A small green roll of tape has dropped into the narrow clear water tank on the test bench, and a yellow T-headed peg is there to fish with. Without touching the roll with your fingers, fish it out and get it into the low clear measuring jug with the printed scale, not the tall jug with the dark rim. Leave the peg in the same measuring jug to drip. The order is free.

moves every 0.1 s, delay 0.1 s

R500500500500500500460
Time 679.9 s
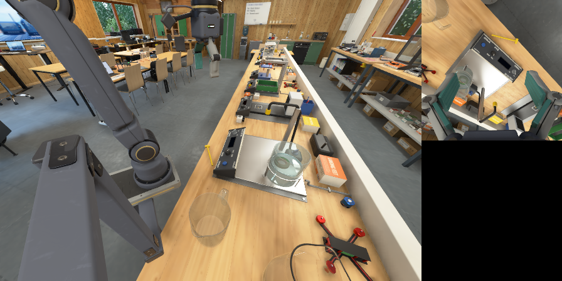C539 R497527363500600500454500589096e437491323

R500505503500504500460
R500513508500511499460
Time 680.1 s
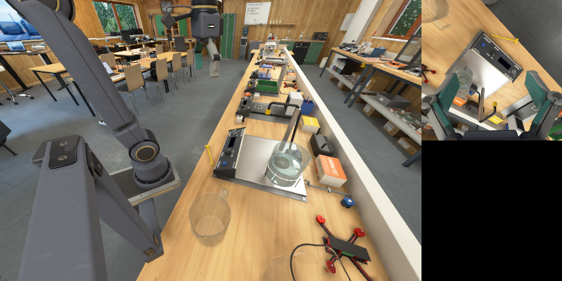C539 R497528364500600500456500590096e437491323

R500523513500518498500
R499531518501524497460
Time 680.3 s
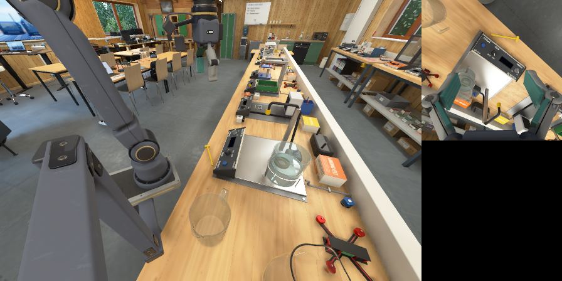C539 R497533367501600500469501595087e437491323

R499537521501528497460
R499541522500529497463
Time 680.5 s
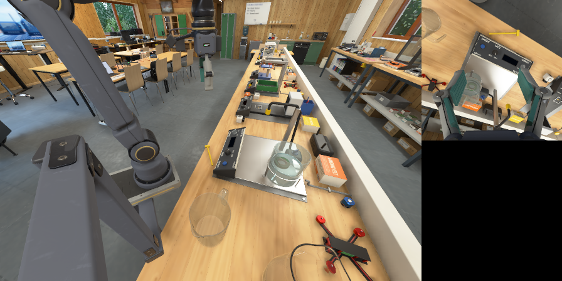C539 R496539370503600500484501599074e437491323

R500544522500530497500
R500546522500530497500
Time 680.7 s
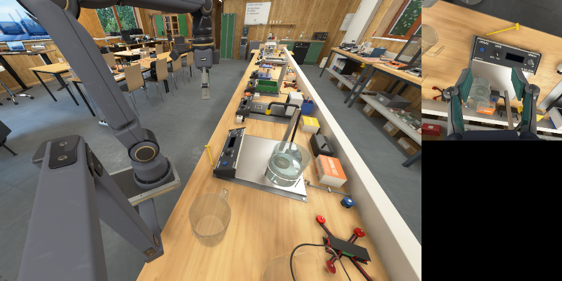C539 R496549375505600498507502600056e438491325

R499547522499529497500
R499548521499529497500
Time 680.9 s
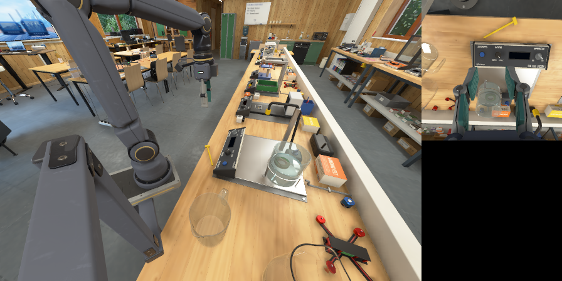C539 R496562381507600495534502594041e443490329

R499549521499528498500
R499549521499527498500
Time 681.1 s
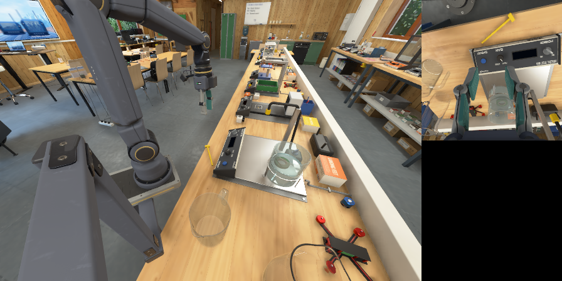C539 R496573385507599492554503584041e450490333

R499549520499526498500
R499549519499526498500
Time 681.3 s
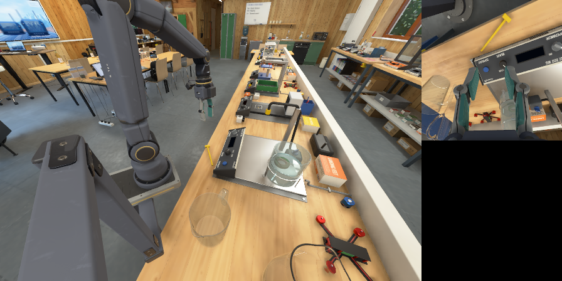C539 R496581389507599490566503575041e454491336

R499550519499525499500
R499551519499524499500
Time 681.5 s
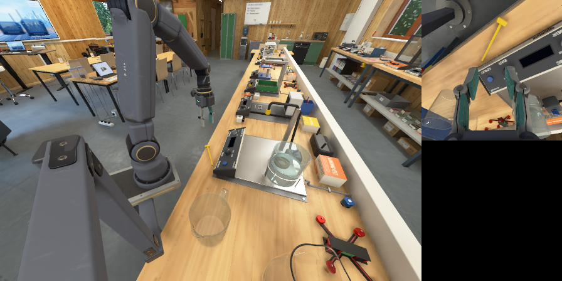C539 R496595394505599487582504557041e467494346

R499549518499523499500
R499548516499522499500
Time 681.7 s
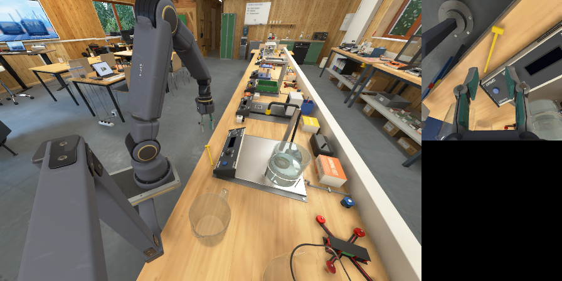C539 R495603397504599485589504545041e471496351

R500541514499519499500
R500530510499514499500
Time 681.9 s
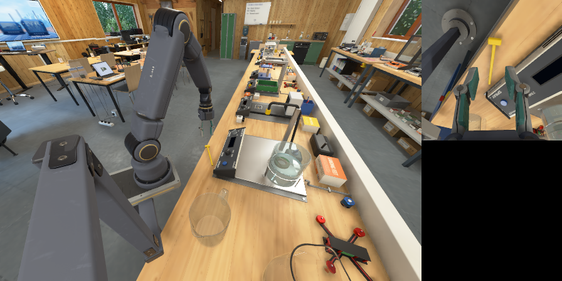C539 R495615400501598482596504527041e479504363

R500517506500508500500
hold
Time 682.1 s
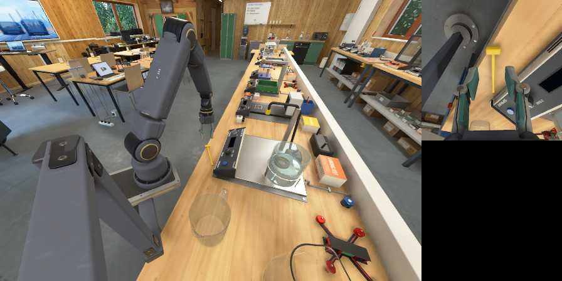C539 R495619402500598482598504520041e480506366

R500501501
hold
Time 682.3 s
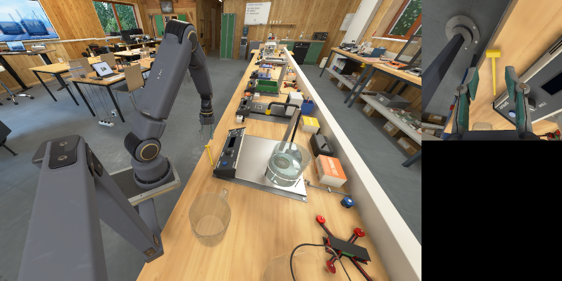C539 R495620402500598482598504520041e480506366

R500500500500500500505
R501505500500500499500
R501513500
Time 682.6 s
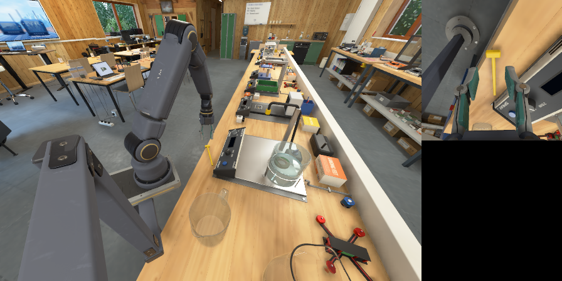C539 R495620402500598482598503520041e481507367

R500519500500500498500
R499522500501500498500e498509515
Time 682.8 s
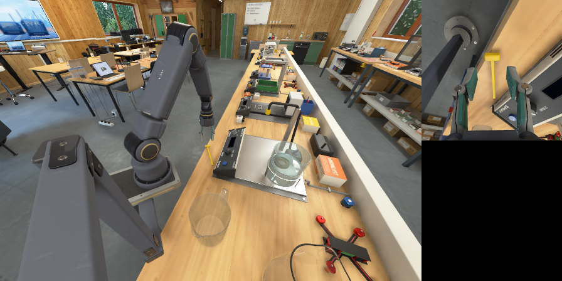C539 R495625402502598482598502520046e481509369

R499520500501500498500e495508515
R500515500e496507512
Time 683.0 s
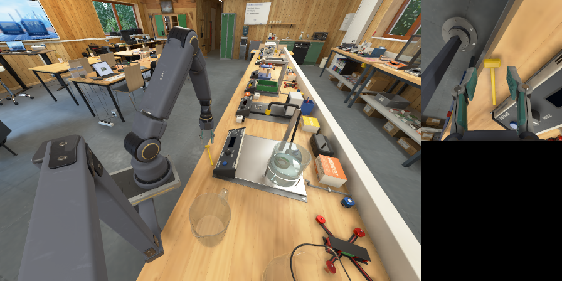C539 R495628402502598483598501520046e481510371

R500512500e498506510
R501511500e498506509
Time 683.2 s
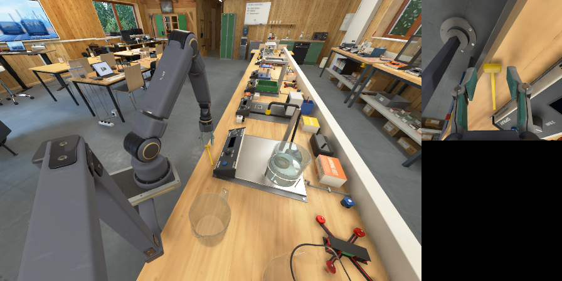C539 R495632402503598483598500520046e480512375

R500508500
R500503500
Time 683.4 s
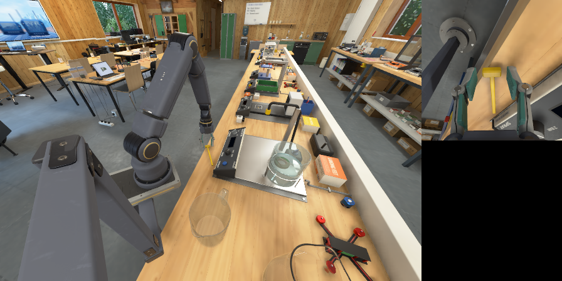C539 R495634402503598483598500520046e480513377

hold
hold
R500500500500500500460
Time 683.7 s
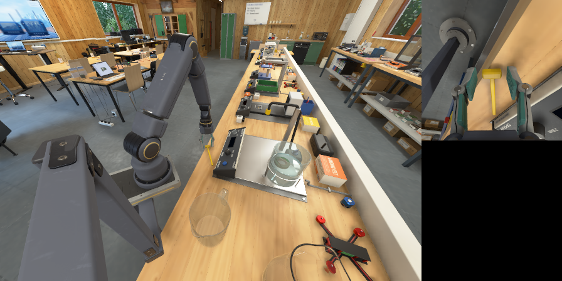C539 R495634402503598483598500520046e480513377

R500500500500500500460
R500500500500500500460
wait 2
R500500500500500500460
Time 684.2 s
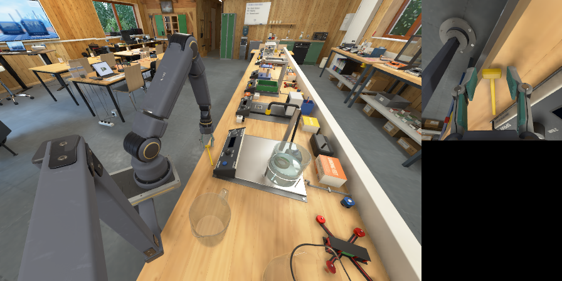C539 R495634402503598483598500520042e480513377

R500500500500500500461
hold
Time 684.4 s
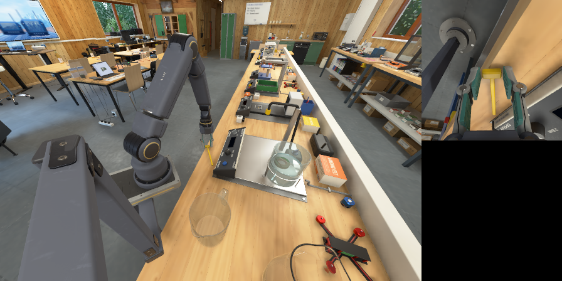C539 R495634402503598483598500520030e480513377

hold
hold
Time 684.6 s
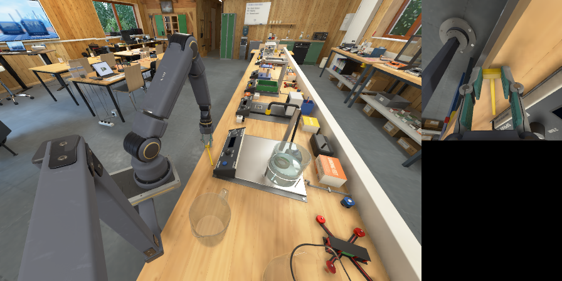C539 R495634402503598483598500520029e480513377

hold
hold
R500489500501500500500
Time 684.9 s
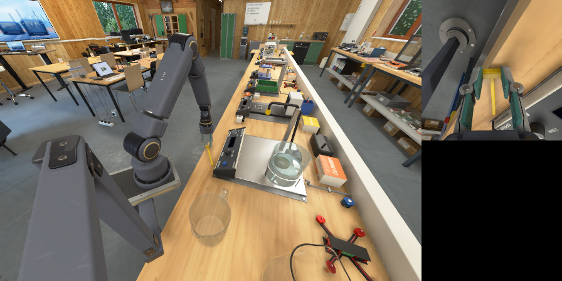C539 R495634402503598483598500520029e480513377

R500476500503500500500
R501466499504500501500
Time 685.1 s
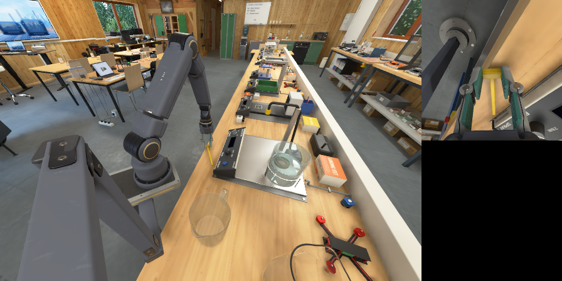C540 R495631402503599484598500520029e478510373

R503461498504500502500
R508457497505500501500
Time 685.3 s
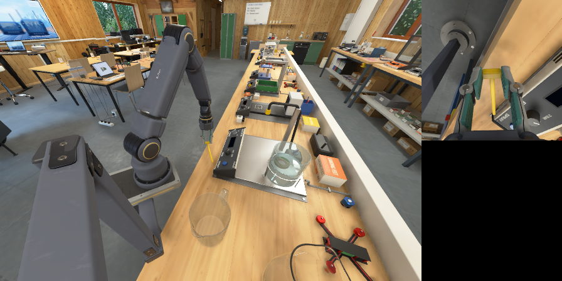C540 R495625402503599487598500520029e477507370

R514456495506500501500
R520456493506500502500
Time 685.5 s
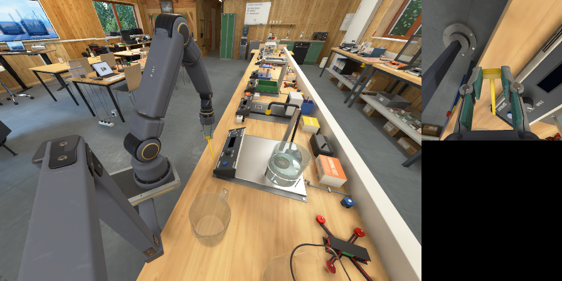C540 R497615401502600491598499520029e475502362

R525456492507499502500
R528457491508499502500
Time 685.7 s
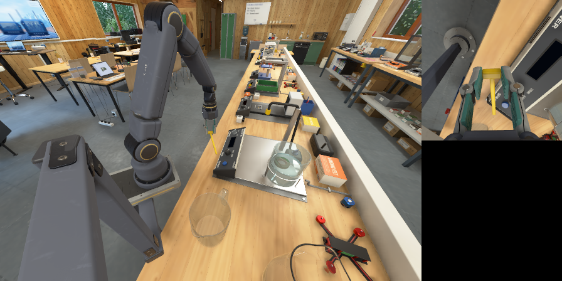C539 R501606400501600496598500520029e473498354

R529459490508500502500
R532461490508500502500
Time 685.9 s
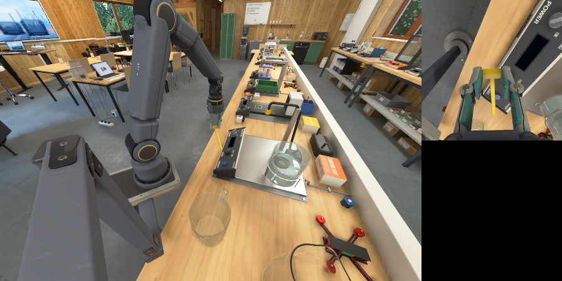C539 R507596398500600503598500521029e470495348

R535462489509500502500
R537465488511500502500
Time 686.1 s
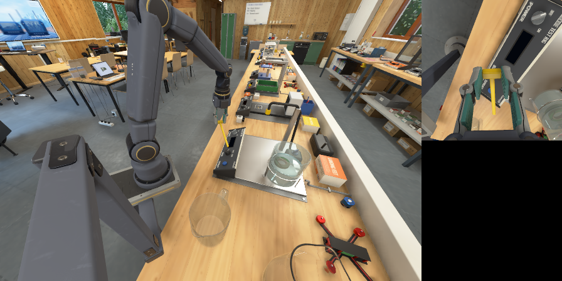C539 R514587396498600509598500520029e469494344

R539468488512500502500
R542472486512500503500
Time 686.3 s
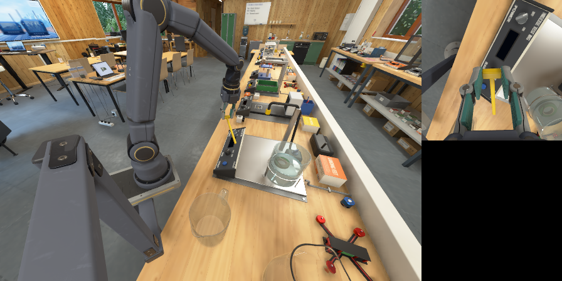C539 R524577393496598519598500521029e471494340

R544476485512500503500
R546480485513500502500
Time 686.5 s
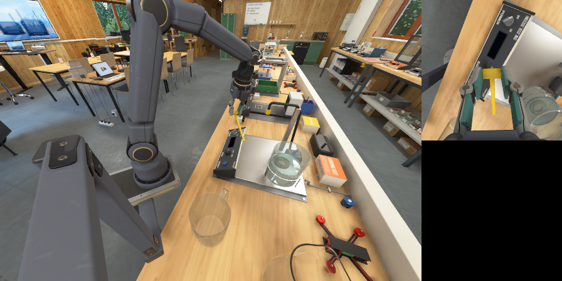C539 R531573390494596526598500521029e473494339

R548484485514500502500e534513489
R549488485514500503500
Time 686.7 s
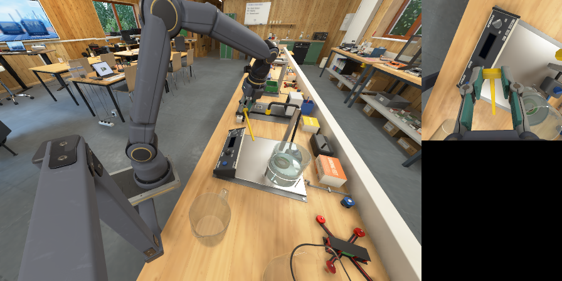C539 R543567386492592538598500521029e482498337

R549491484514500503500
R547494484514500503500
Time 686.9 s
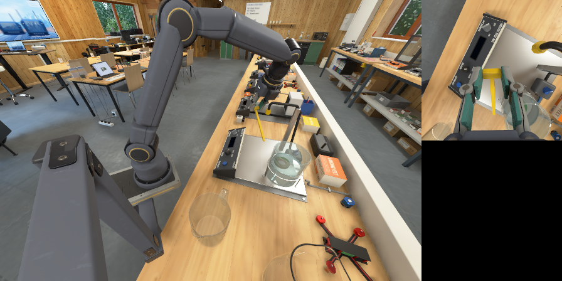C539 R551565384490589545598500521029e487500335

R545497485514500502500
R536499488511500502500
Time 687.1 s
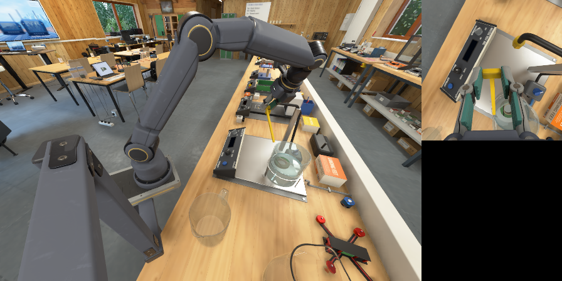C539 R564563380487582556598501521029e501509331

R525500492508500501500
R513500496
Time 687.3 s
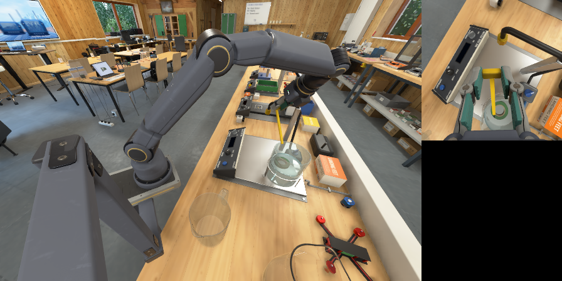C539 R571563377486577562598500522029e506514330

hold
hold
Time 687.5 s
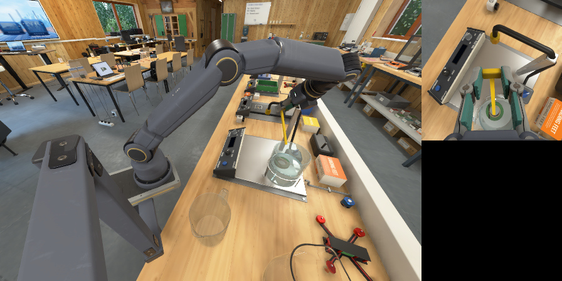C539 R573563377486576564598500522029e507515329

hold
R501508496504500501500
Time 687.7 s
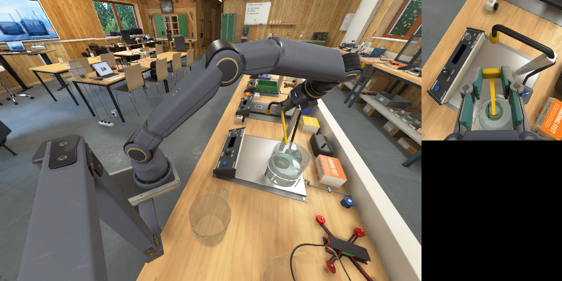C539 R573563377486576564598500521029e507515329

R503516491508500502500
R504522487510500503500
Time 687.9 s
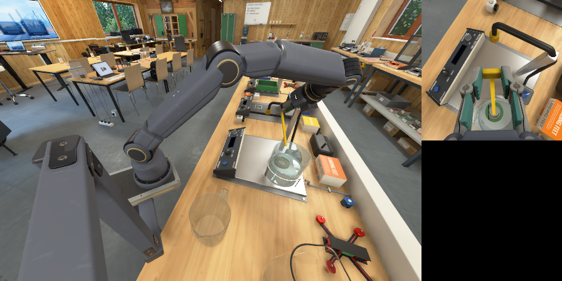C539 R573565376486573567598500521029e507515328

R504524485510500502500
R503524485509500502500
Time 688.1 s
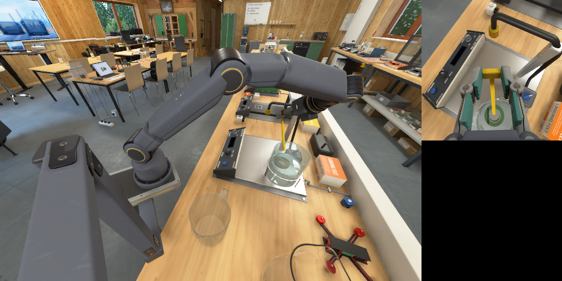C539 R574571372484566573598500521029e510519323

R503523486508500502500
R503521487507500501500
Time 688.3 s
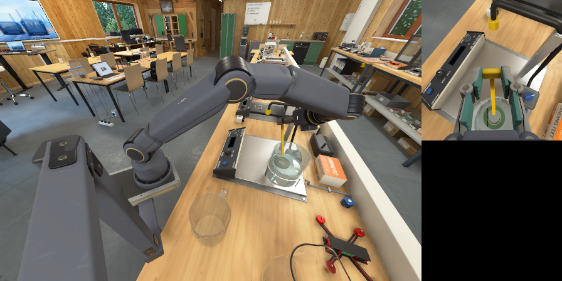C539 R575577369483561577598500522029e513522320

R503519488505500501500
R502517489504500501500
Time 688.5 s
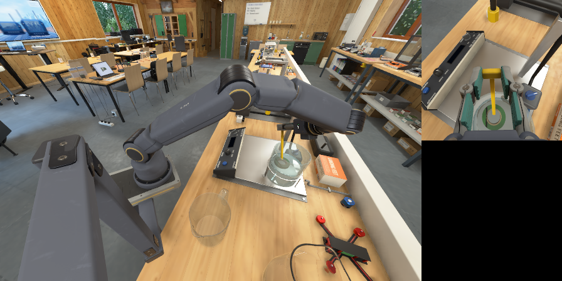C539 R576581366482557580598500521029e514525317

R502516489503500501500
R502514492500500500500
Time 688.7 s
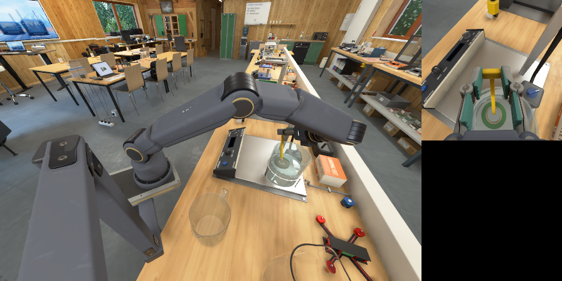C539 R576584364482555581598500521029e516528315

R502511495496499499500
R501508497494499499500
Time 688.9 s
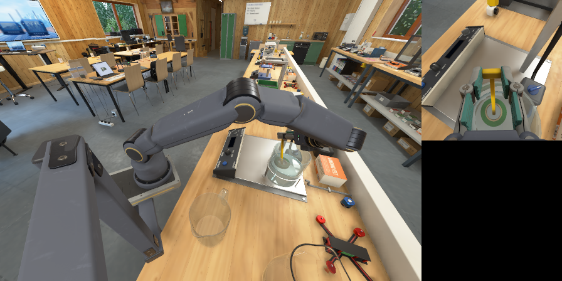C539 R576586362482556581598500522029e516529315

R501506499494499499500
R501505500494499498500
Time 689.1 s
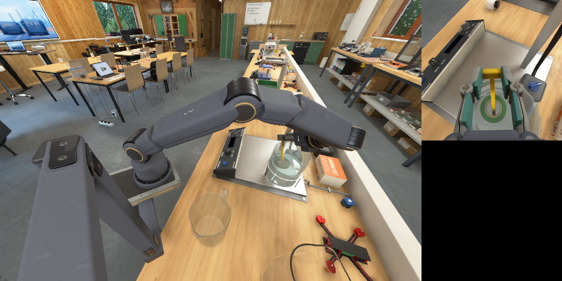C539 R577588362482561577597500523029e516529317

R500505500494498498500
R500505499495498499500
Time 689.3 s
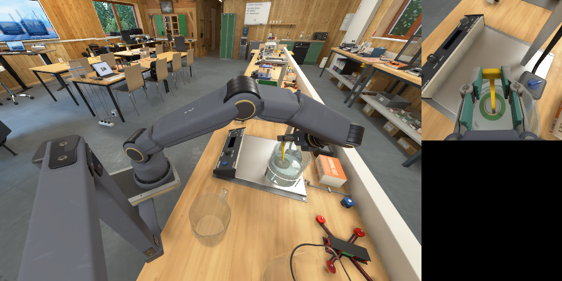C539 R577590362482565574597500524029e516528318

R501505498495499499500
R501505498494499499500
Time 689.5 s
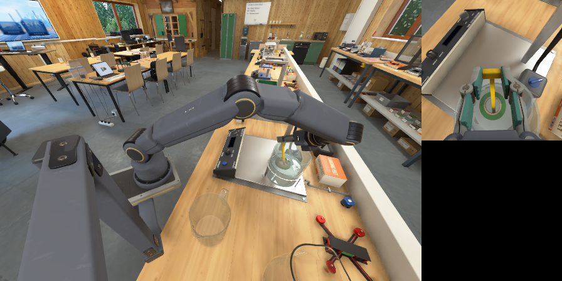C539 R577591362482567572597500525029e517528319

R501504496494499499500
R502503495494498498500
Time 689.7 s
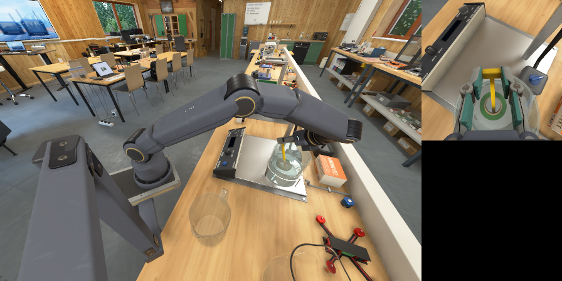C539 R577592361482571568597500526029e517528320

R503503494494498498500
R503503493495499498500
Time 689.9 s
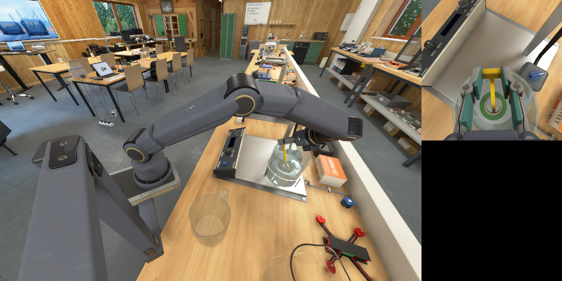C539 R578592360482574564596500527029e517528321

R503504493495499499500
R502503496494498499500
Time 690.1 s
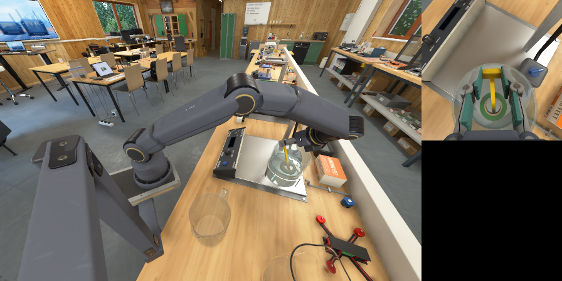C539 R578593358482577562596500528029e517528321

R501503498494498498500
hold
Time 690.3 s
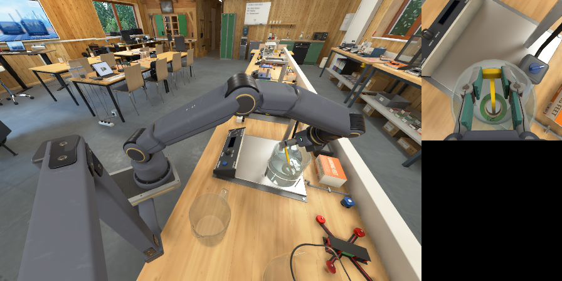C539 R579594357482580558595500530029e517528323

hold
R498499502497499499500
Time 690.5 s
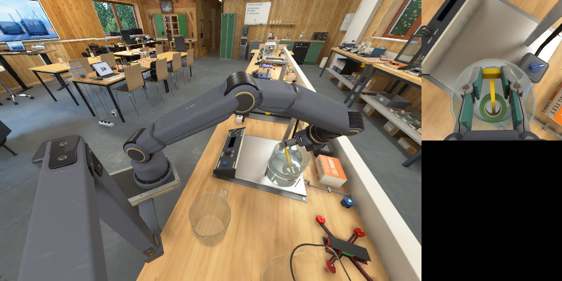C539 R579594357482580557595500530029e517528323

R497499505494497498500
R497498507493497498500
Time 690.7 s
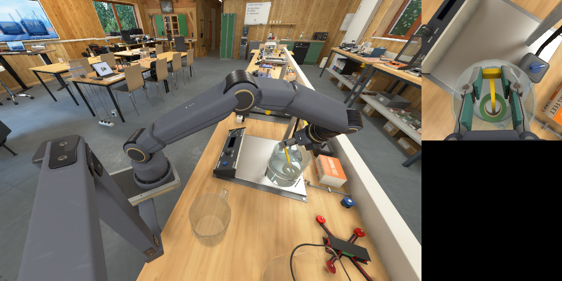C539 R578594358482583553595500532029e516526325

R496496507493497498500
R496496507492497497500
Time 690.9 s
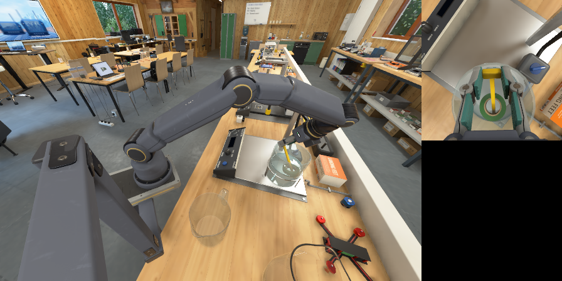C539 R577593360483585550594500533029e516526326

R496497506492496497500
R496498506492496497500
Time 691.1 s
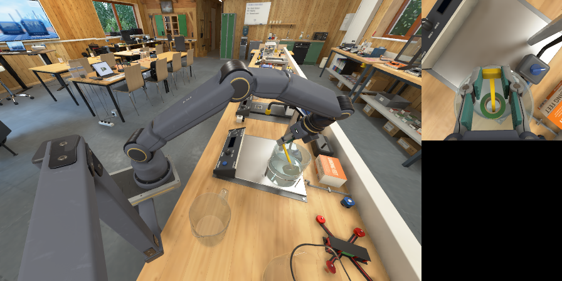C539 R576592361483589542593500537029e514523330

R495498506491496497500
R495497506491496496500
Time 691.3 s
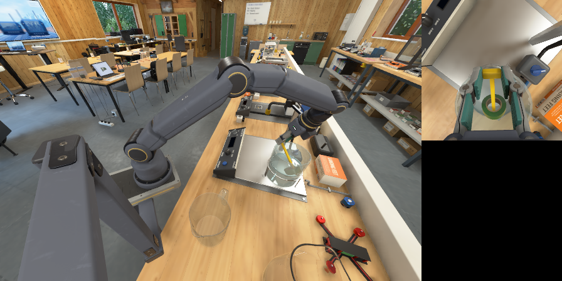C539 R575592363484592536592500539029e512521333

R496497506491496496500
R495498505491496496500
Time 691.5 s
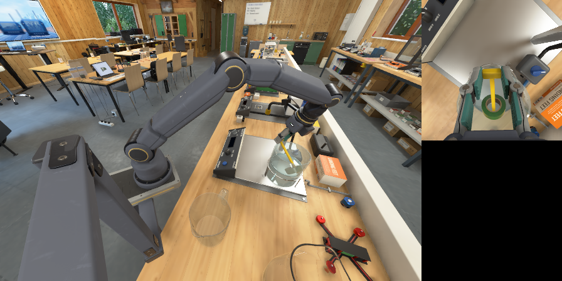C539 R574591364486595529591500542029e510519336

R495499505491496496500
R495499505490496495500
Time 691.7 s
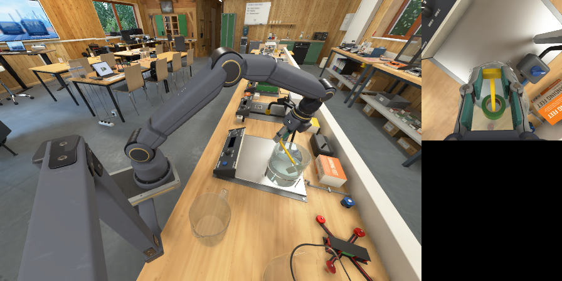C539 R573591365488596524590500544029e509518337

R495500505490496495500
R495500504490497495500
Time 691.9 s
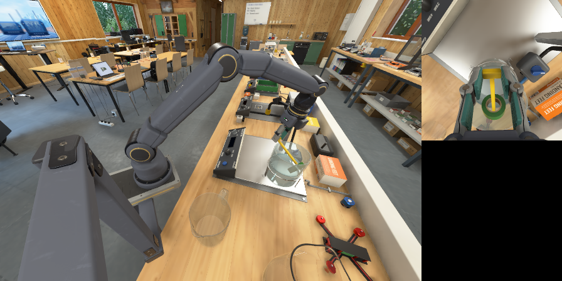C539 R572591366492599514588500548029e506515342

R496501503490497494500
R496500504489497494500
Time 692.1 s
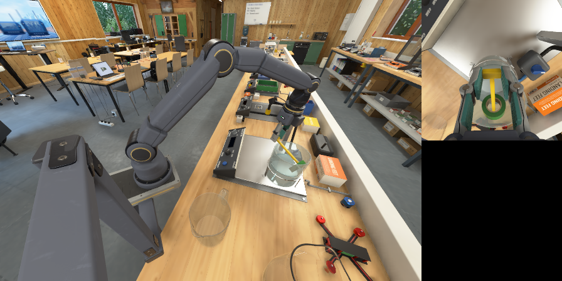C539 R571591367495600509587500549029e505515343

R496500503489497494500
R496499502489496493500
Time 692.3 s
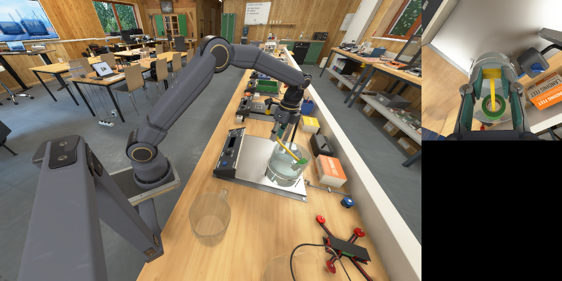C539 R570591368501600498586500552029e501512348

R496498501489496493500
R496494500489496493500
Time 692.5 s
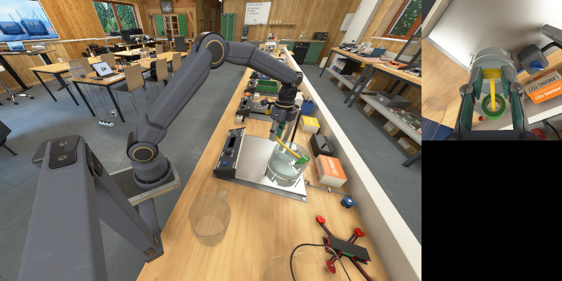C539 R569591368507599490584500554029e498511350

R496490499489495492500
R496486498491495494500
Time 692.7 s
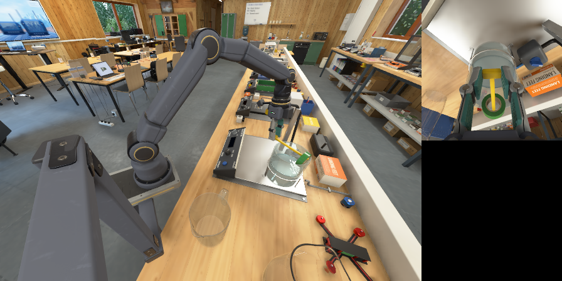C539 R568589368513598482582499558029e495509353

R497485498493496496500
R498490499496498498500
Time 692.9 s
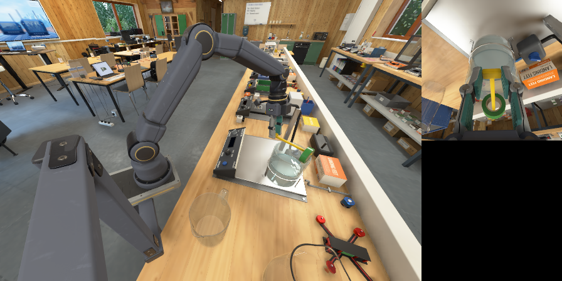C539 R568585367517596478580500560029e492507353

hold
hold
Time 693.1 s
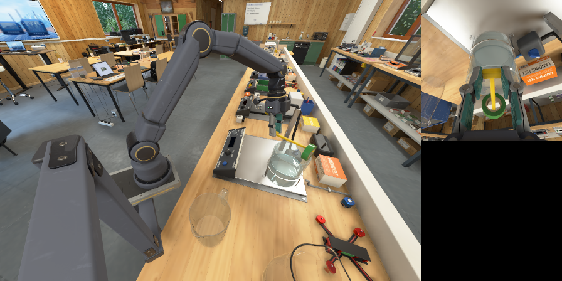C539 R567584367517596477580500561029e492507353

hold
hold
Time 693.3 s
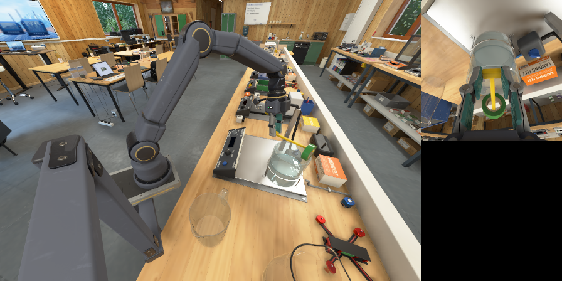C539 R567585367517596477580500561029e492507354

hold
hold
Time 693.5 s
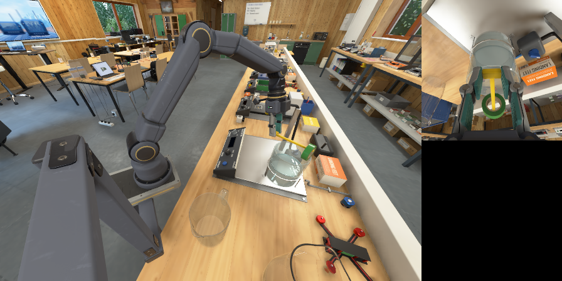C539 R567585367517596477580500561029e492507354

hold
R492496494499502500500
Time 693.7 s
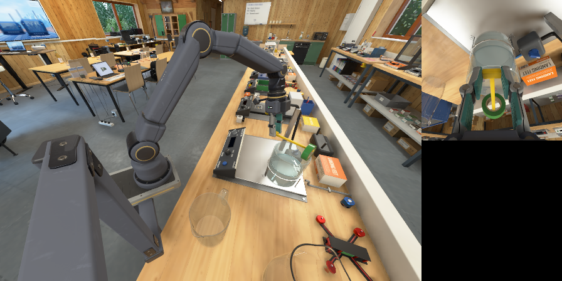C539 R567585367517596477580500561029e492507354

R482491488499506501500
R472488483498509502500
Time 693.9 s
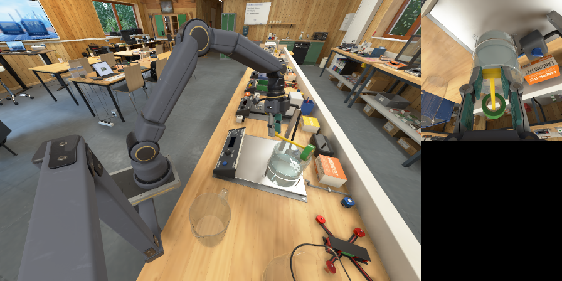C539 R565583365517596476581501559029e491506353

R465487478497511504500
R462488475497512504500
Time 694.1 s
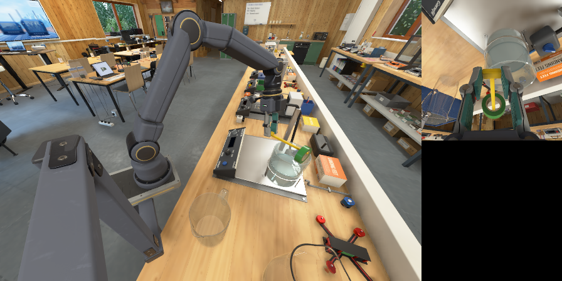C539 R556580360512595472586504550029e484501350

R461490475498512504500
R460493474498513505500
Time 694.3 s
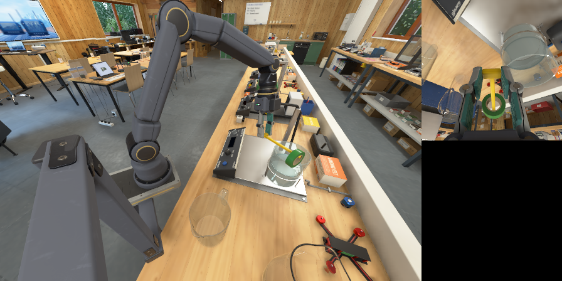C539 R550578356508595471589506544029e481499348

R460496473498513505500
R460499472498513505500
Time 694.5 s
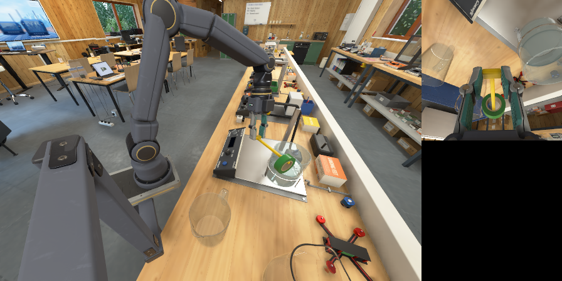C539 R539577348501595469594510533029e473495343

R461502472498513505500
R461505472498513505500
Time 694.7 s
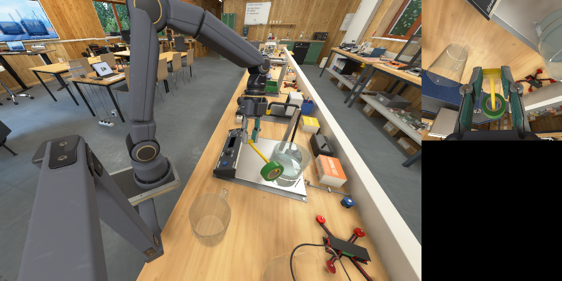C539 R532577344496595468596513526029e470494342

R461508472498513505500
R462511473499512505500
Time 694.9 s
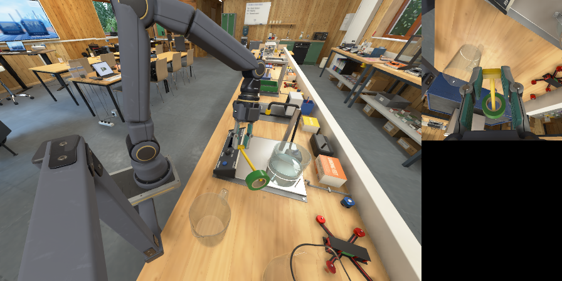C539 R522579336488594468598517514029e464492337

R463514473499512505500
R465516474499512505500
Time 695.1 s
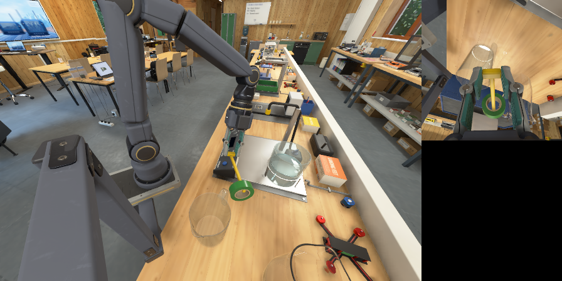C539 R516581332484594469598519508029e462491335

R468516475499511505500
R475513481499508503500
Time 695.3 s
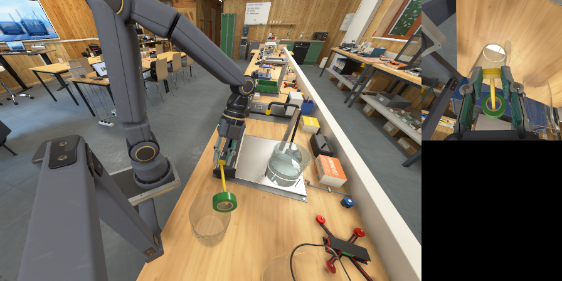C539 R507586325477593470597524497029e459491332

R482510487500505502500
R491505493500503501500
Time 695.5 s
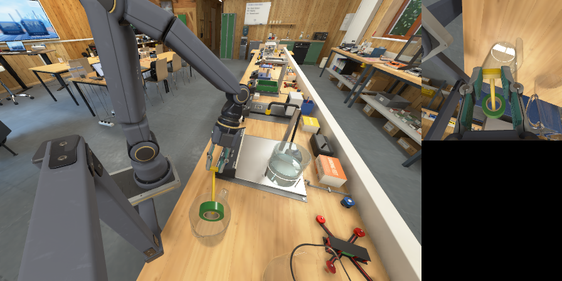C539 R503587322475592471597525494029e458491332

hold
hold
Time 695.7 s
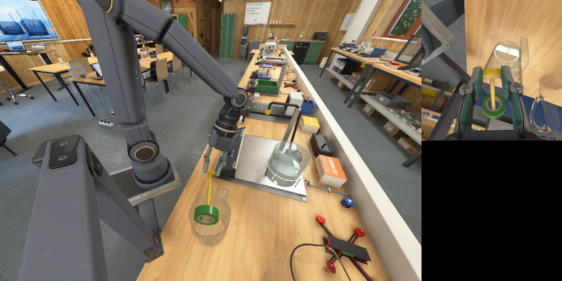C539 R502588321473592472596525492029e457491331

hold
hold
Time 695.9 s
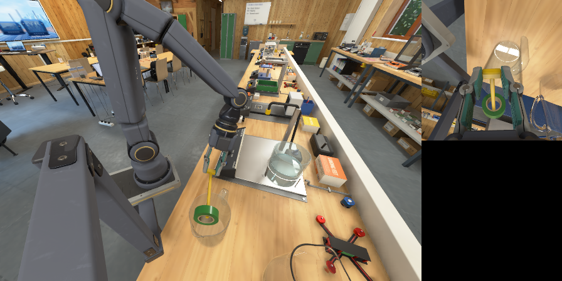C539 R502588321473592472596525492029e457491331

R501505499503500500500
R501509498508499500500
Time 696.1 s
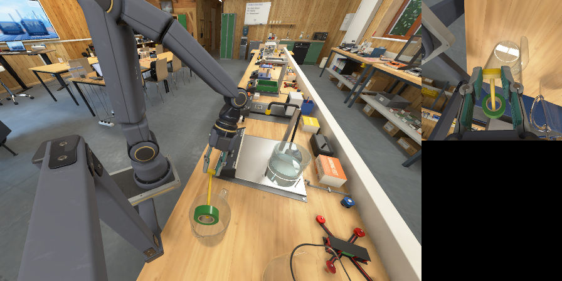C539 R502588321473592472596525492029e458491331

R500510497510499500500
R500508496511499499500
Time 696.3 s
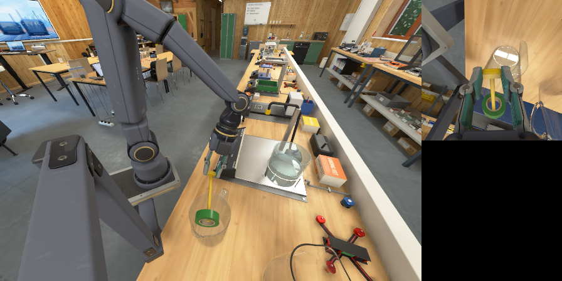C539 R502591320473594481596526495029e459491331

R500505495511500499500
R500502494511500499500
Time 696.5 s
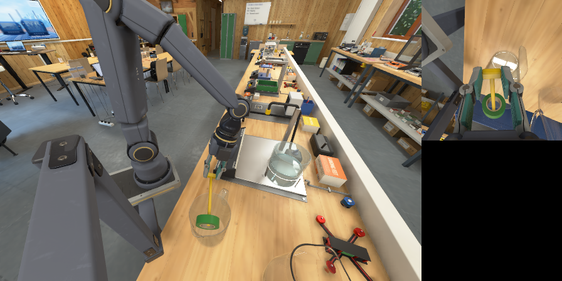C539 R502593319474596489597526498029e459491330

R500501494510500499500
R500500494510500500500
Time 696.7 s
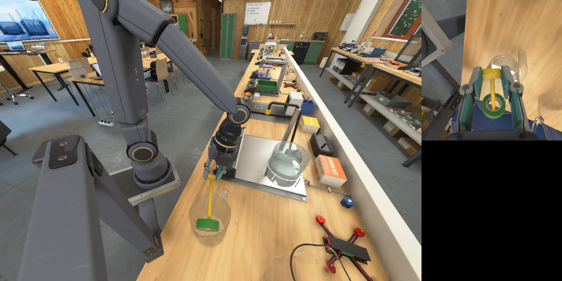C539 R502593318475597497597525500029e459491329

R500500494509500500500
R500500494509500500500
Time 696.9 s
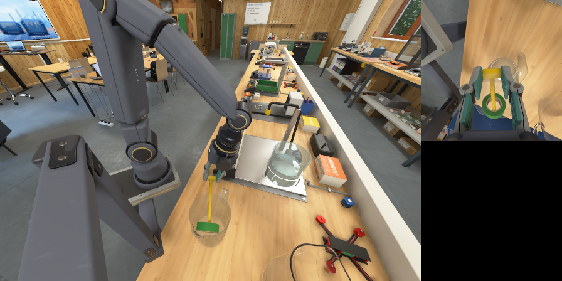C539 R502593316475597505597525502029e460491329

R500500494509500500500
R499499494509500499500
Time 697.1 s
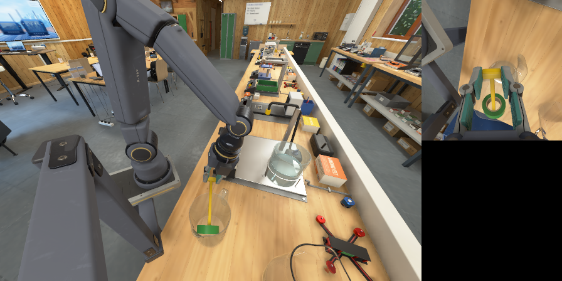C539 R502593315475596512597525504029e462491329

R499499495509500499500
R500499495509500500500
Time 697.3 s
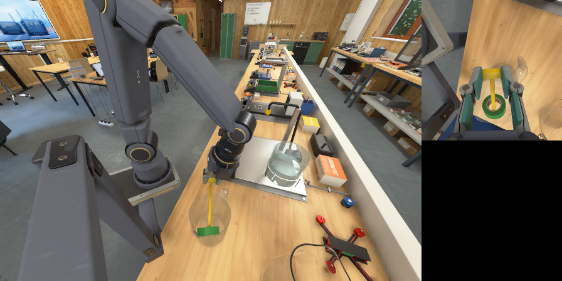C539 R502593314476595519597523505029e463491328

R500499494508500500500
R500500494508500500500
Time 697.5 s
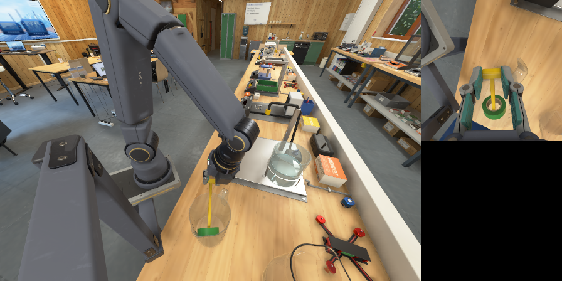C539 R502592313476594525597523507029e465492328

R499500494508500500500
R499500494508500500500
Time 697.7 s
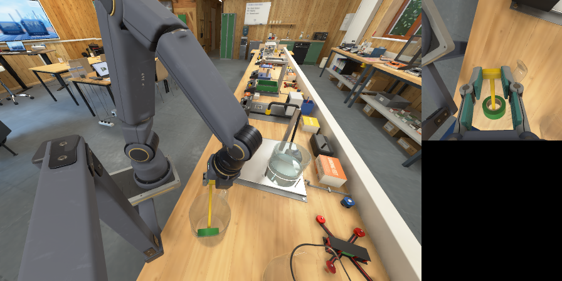C539 R502593311476592531597523508029e468492327

R500501494509500500500
R500501494509500499500
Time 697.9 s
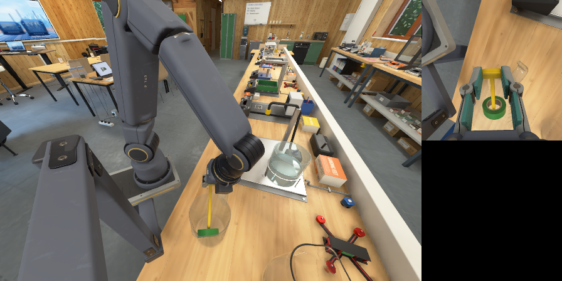C539 R502593310476589538597522510029e472493326

R500502493508500499500
R500503493508500500500
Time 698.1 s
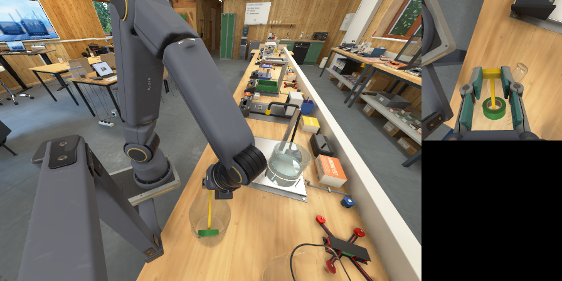C539 R502593309477588542597520511029e473494325

R499503493508499500500
R500503493507499499500
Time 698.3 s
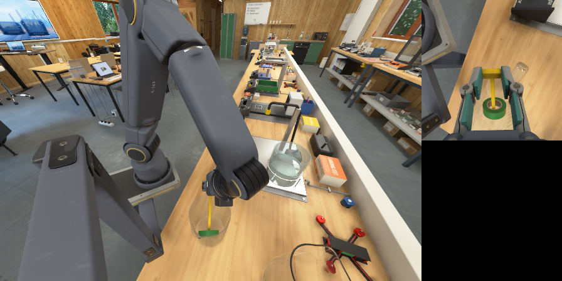C539 R501594307477584549597519513029e479496322

R500503494507500500500
R500503494508500500500
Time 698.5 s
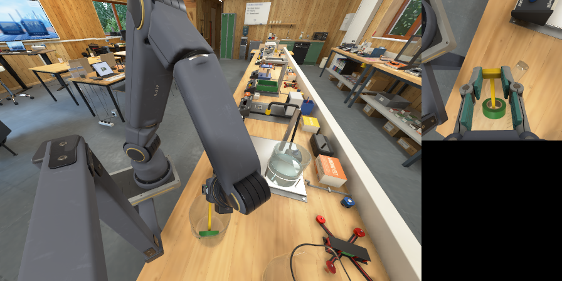C539 R502594306477581554597518514029e482498320

R499504493508500499500
R499504493507500499500
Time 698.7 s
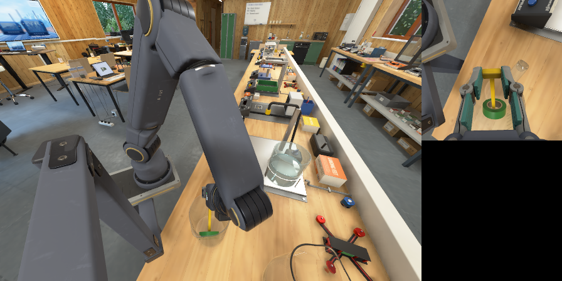C539 R501595304478577559597516515029e486500317

R500504493506500500500
R500504494506500500500
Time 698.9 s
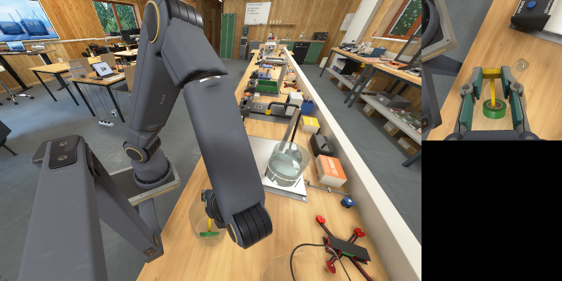C539 R501596303478574563597515516029e488502314

R500503494507500500500
R499503495507500500500
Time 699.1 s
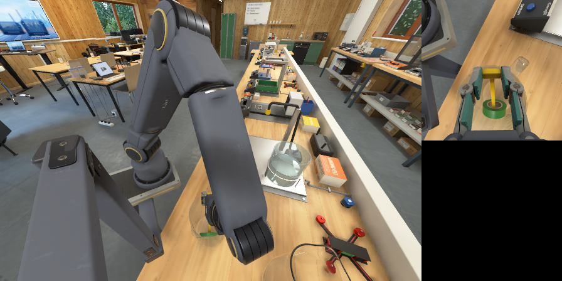C539 R501597301478571567597514517029e491504312

R499503495506500500500
R500504495506500500500
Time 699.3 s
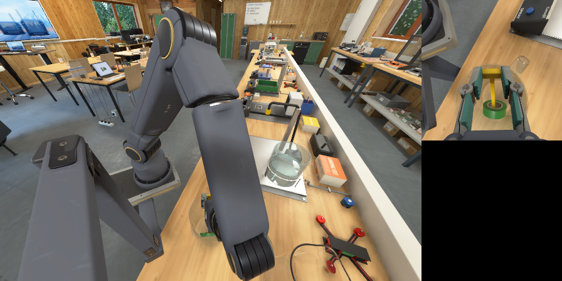C539 R501598300478567571597513518029e493506309

R500504496506500500500
R500504497506500499500
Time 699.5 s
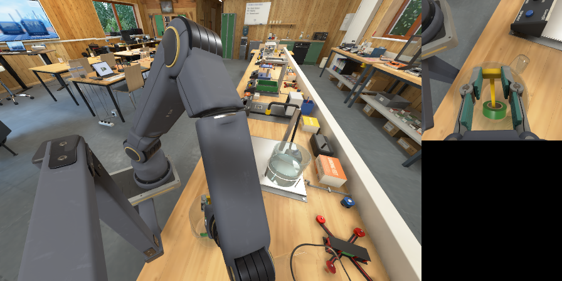C539 R501598299478564574597513519029e495509306

R500504497505500499500
R500504497505500500500
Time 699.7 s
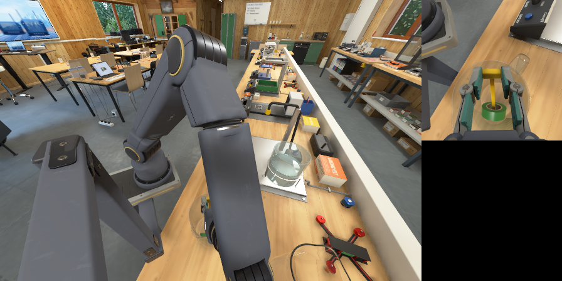C539 R501599299478561576598511519029e496511304

R500504498505500500500
R500504498505500500500
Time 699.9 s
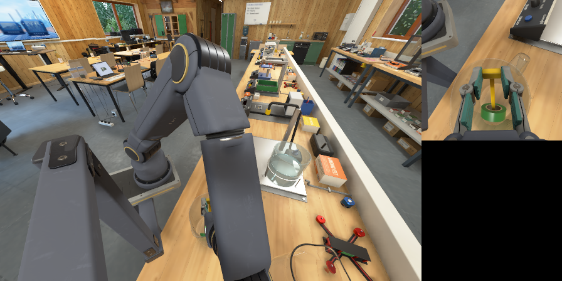C539 R501600298478558579598510520029e498513302

hold
hold
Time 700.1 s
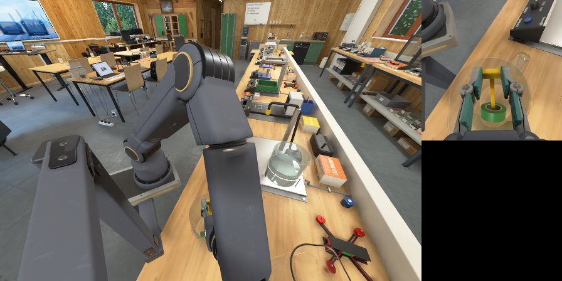C539 R501601298478555580598510520029e498514301

hold
R500500500500500500515
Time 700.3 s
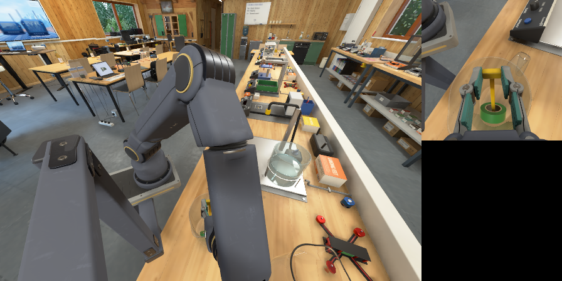C539 R501601298478556580598510520029e498514301

hold
hold
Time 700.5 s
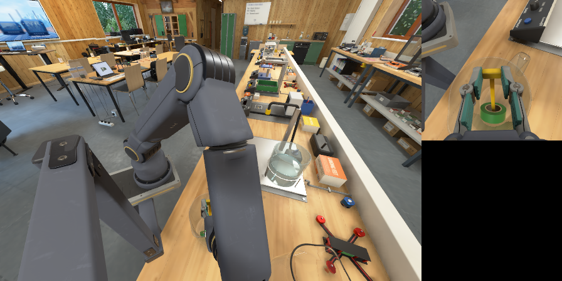C539 R501601298478555580598510520029e498514301

hold
hold
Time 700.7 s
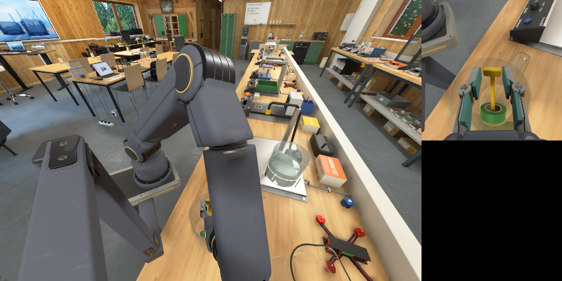C539 R501601298478555580598510520040e498514301

hold
hold
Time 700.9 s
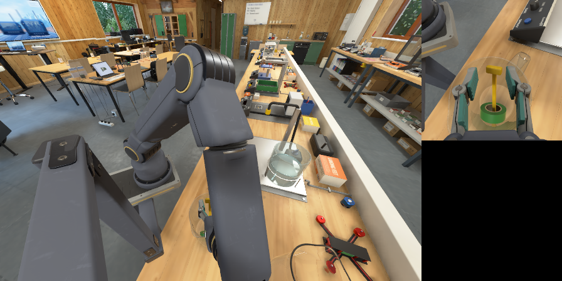C539 R501601298478555580598510520044e498514301

hold
R500496499
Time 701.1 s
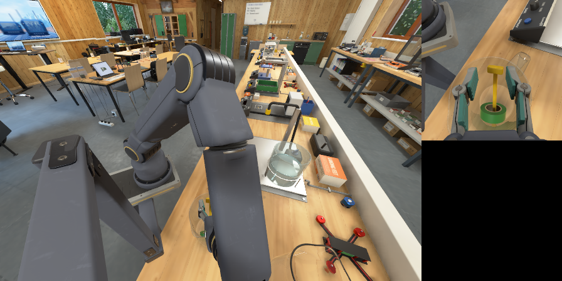C539 R501601298478556580598510520044e498514301

R500487498
R501479498
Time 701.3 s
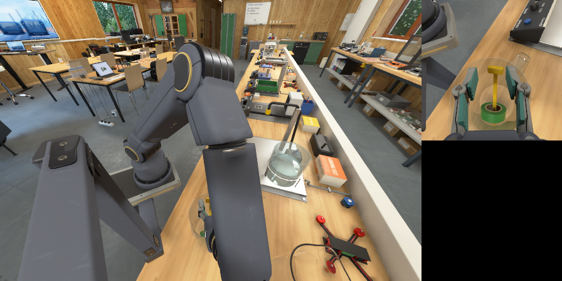C539 R501598297478556580598510520044e497513301

R502474498
R504472501501500500540
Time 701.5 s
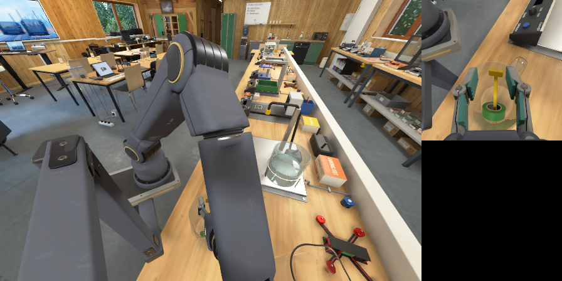C539 R501594297478556580598510520044e496511302

R510471508501500500540
R515471514500500500540
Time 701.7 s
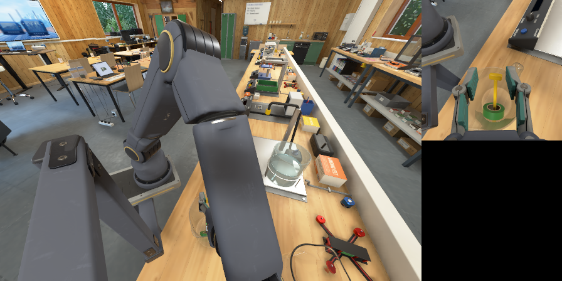C539 R504586299478555580598510520044e492507306

R518472517500500500540
R516476516501500500540
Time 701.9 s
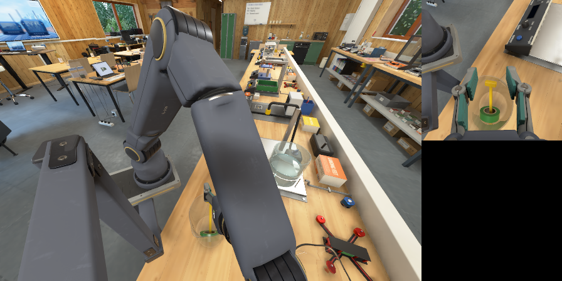C539 R507580302478556580598510520050e490504309

R512482513501500500540
R507490508501501500538
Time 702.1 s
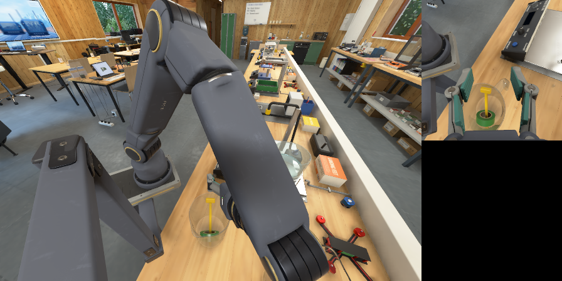C539 R510576305478556580597510520067e488503312

R503496503
hold
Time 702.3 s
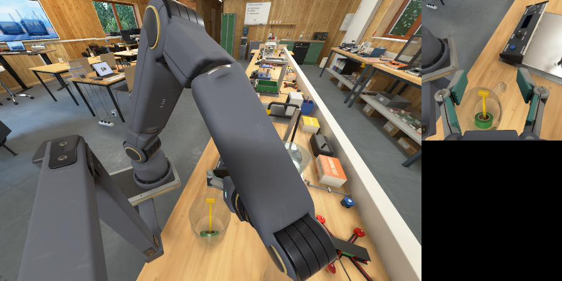C539 R511574306478555580598510519084e488502312

R500500500500500500500
hold
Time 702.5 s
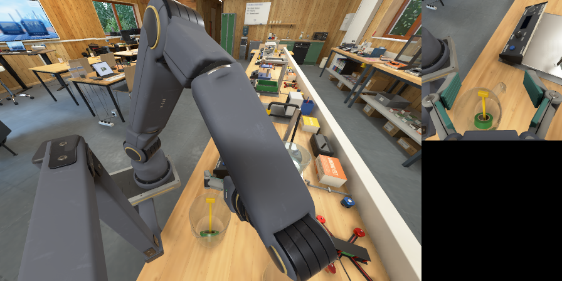C539 R511574306478555580598510519096e488502312

hold
hold
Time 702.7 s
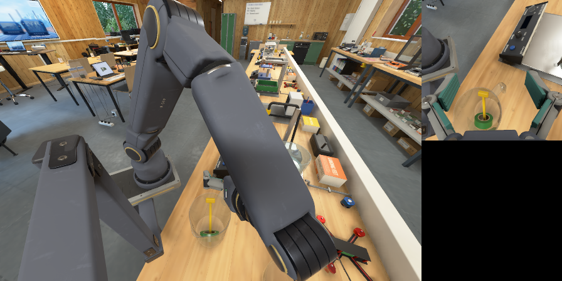C539 R511574306478555580598510519096e488502312

hold
hold
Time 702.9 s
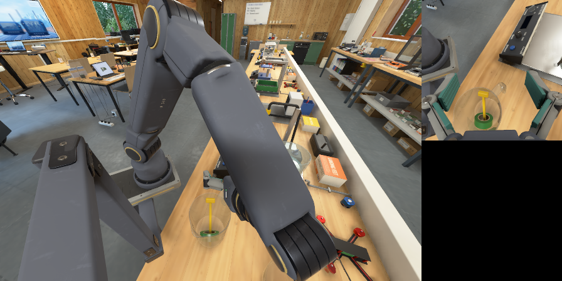C539 R511574306478555580598510519096e488502312

hold
hold
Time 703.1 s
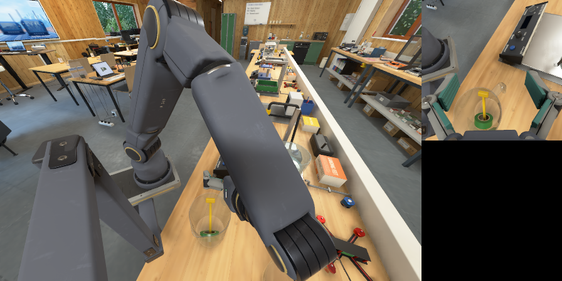C539 R511574306478555580598510519096e488502312

hold
hold
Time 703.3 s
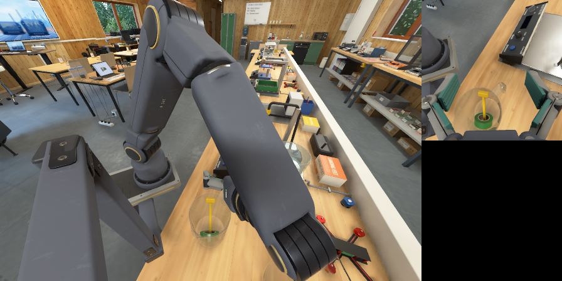C539 R511574306478555580598510519096e488502312

hold
hold
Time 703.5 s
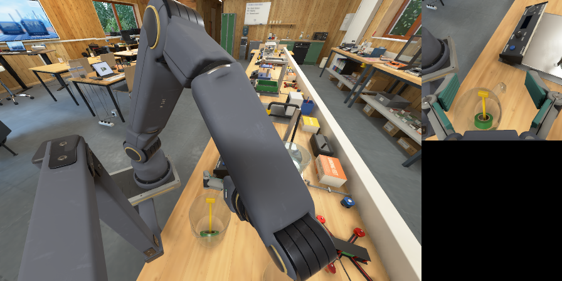C539 R511574306478555580598510519096e488502312

hold
hold
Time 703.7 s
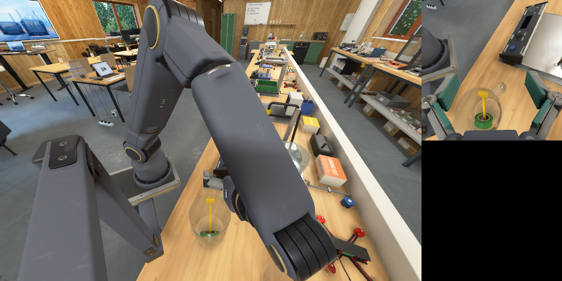C539 R511574306478555580598510519096e488502312

hold
hold
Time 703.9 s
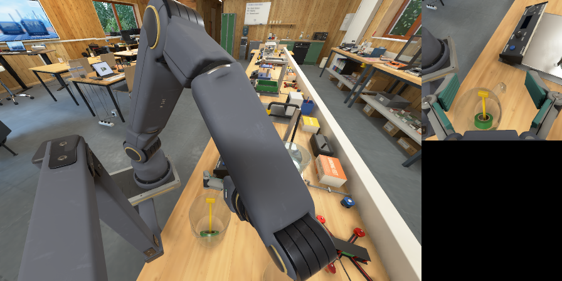C539 R511574306478555580598510519096e488502312

done
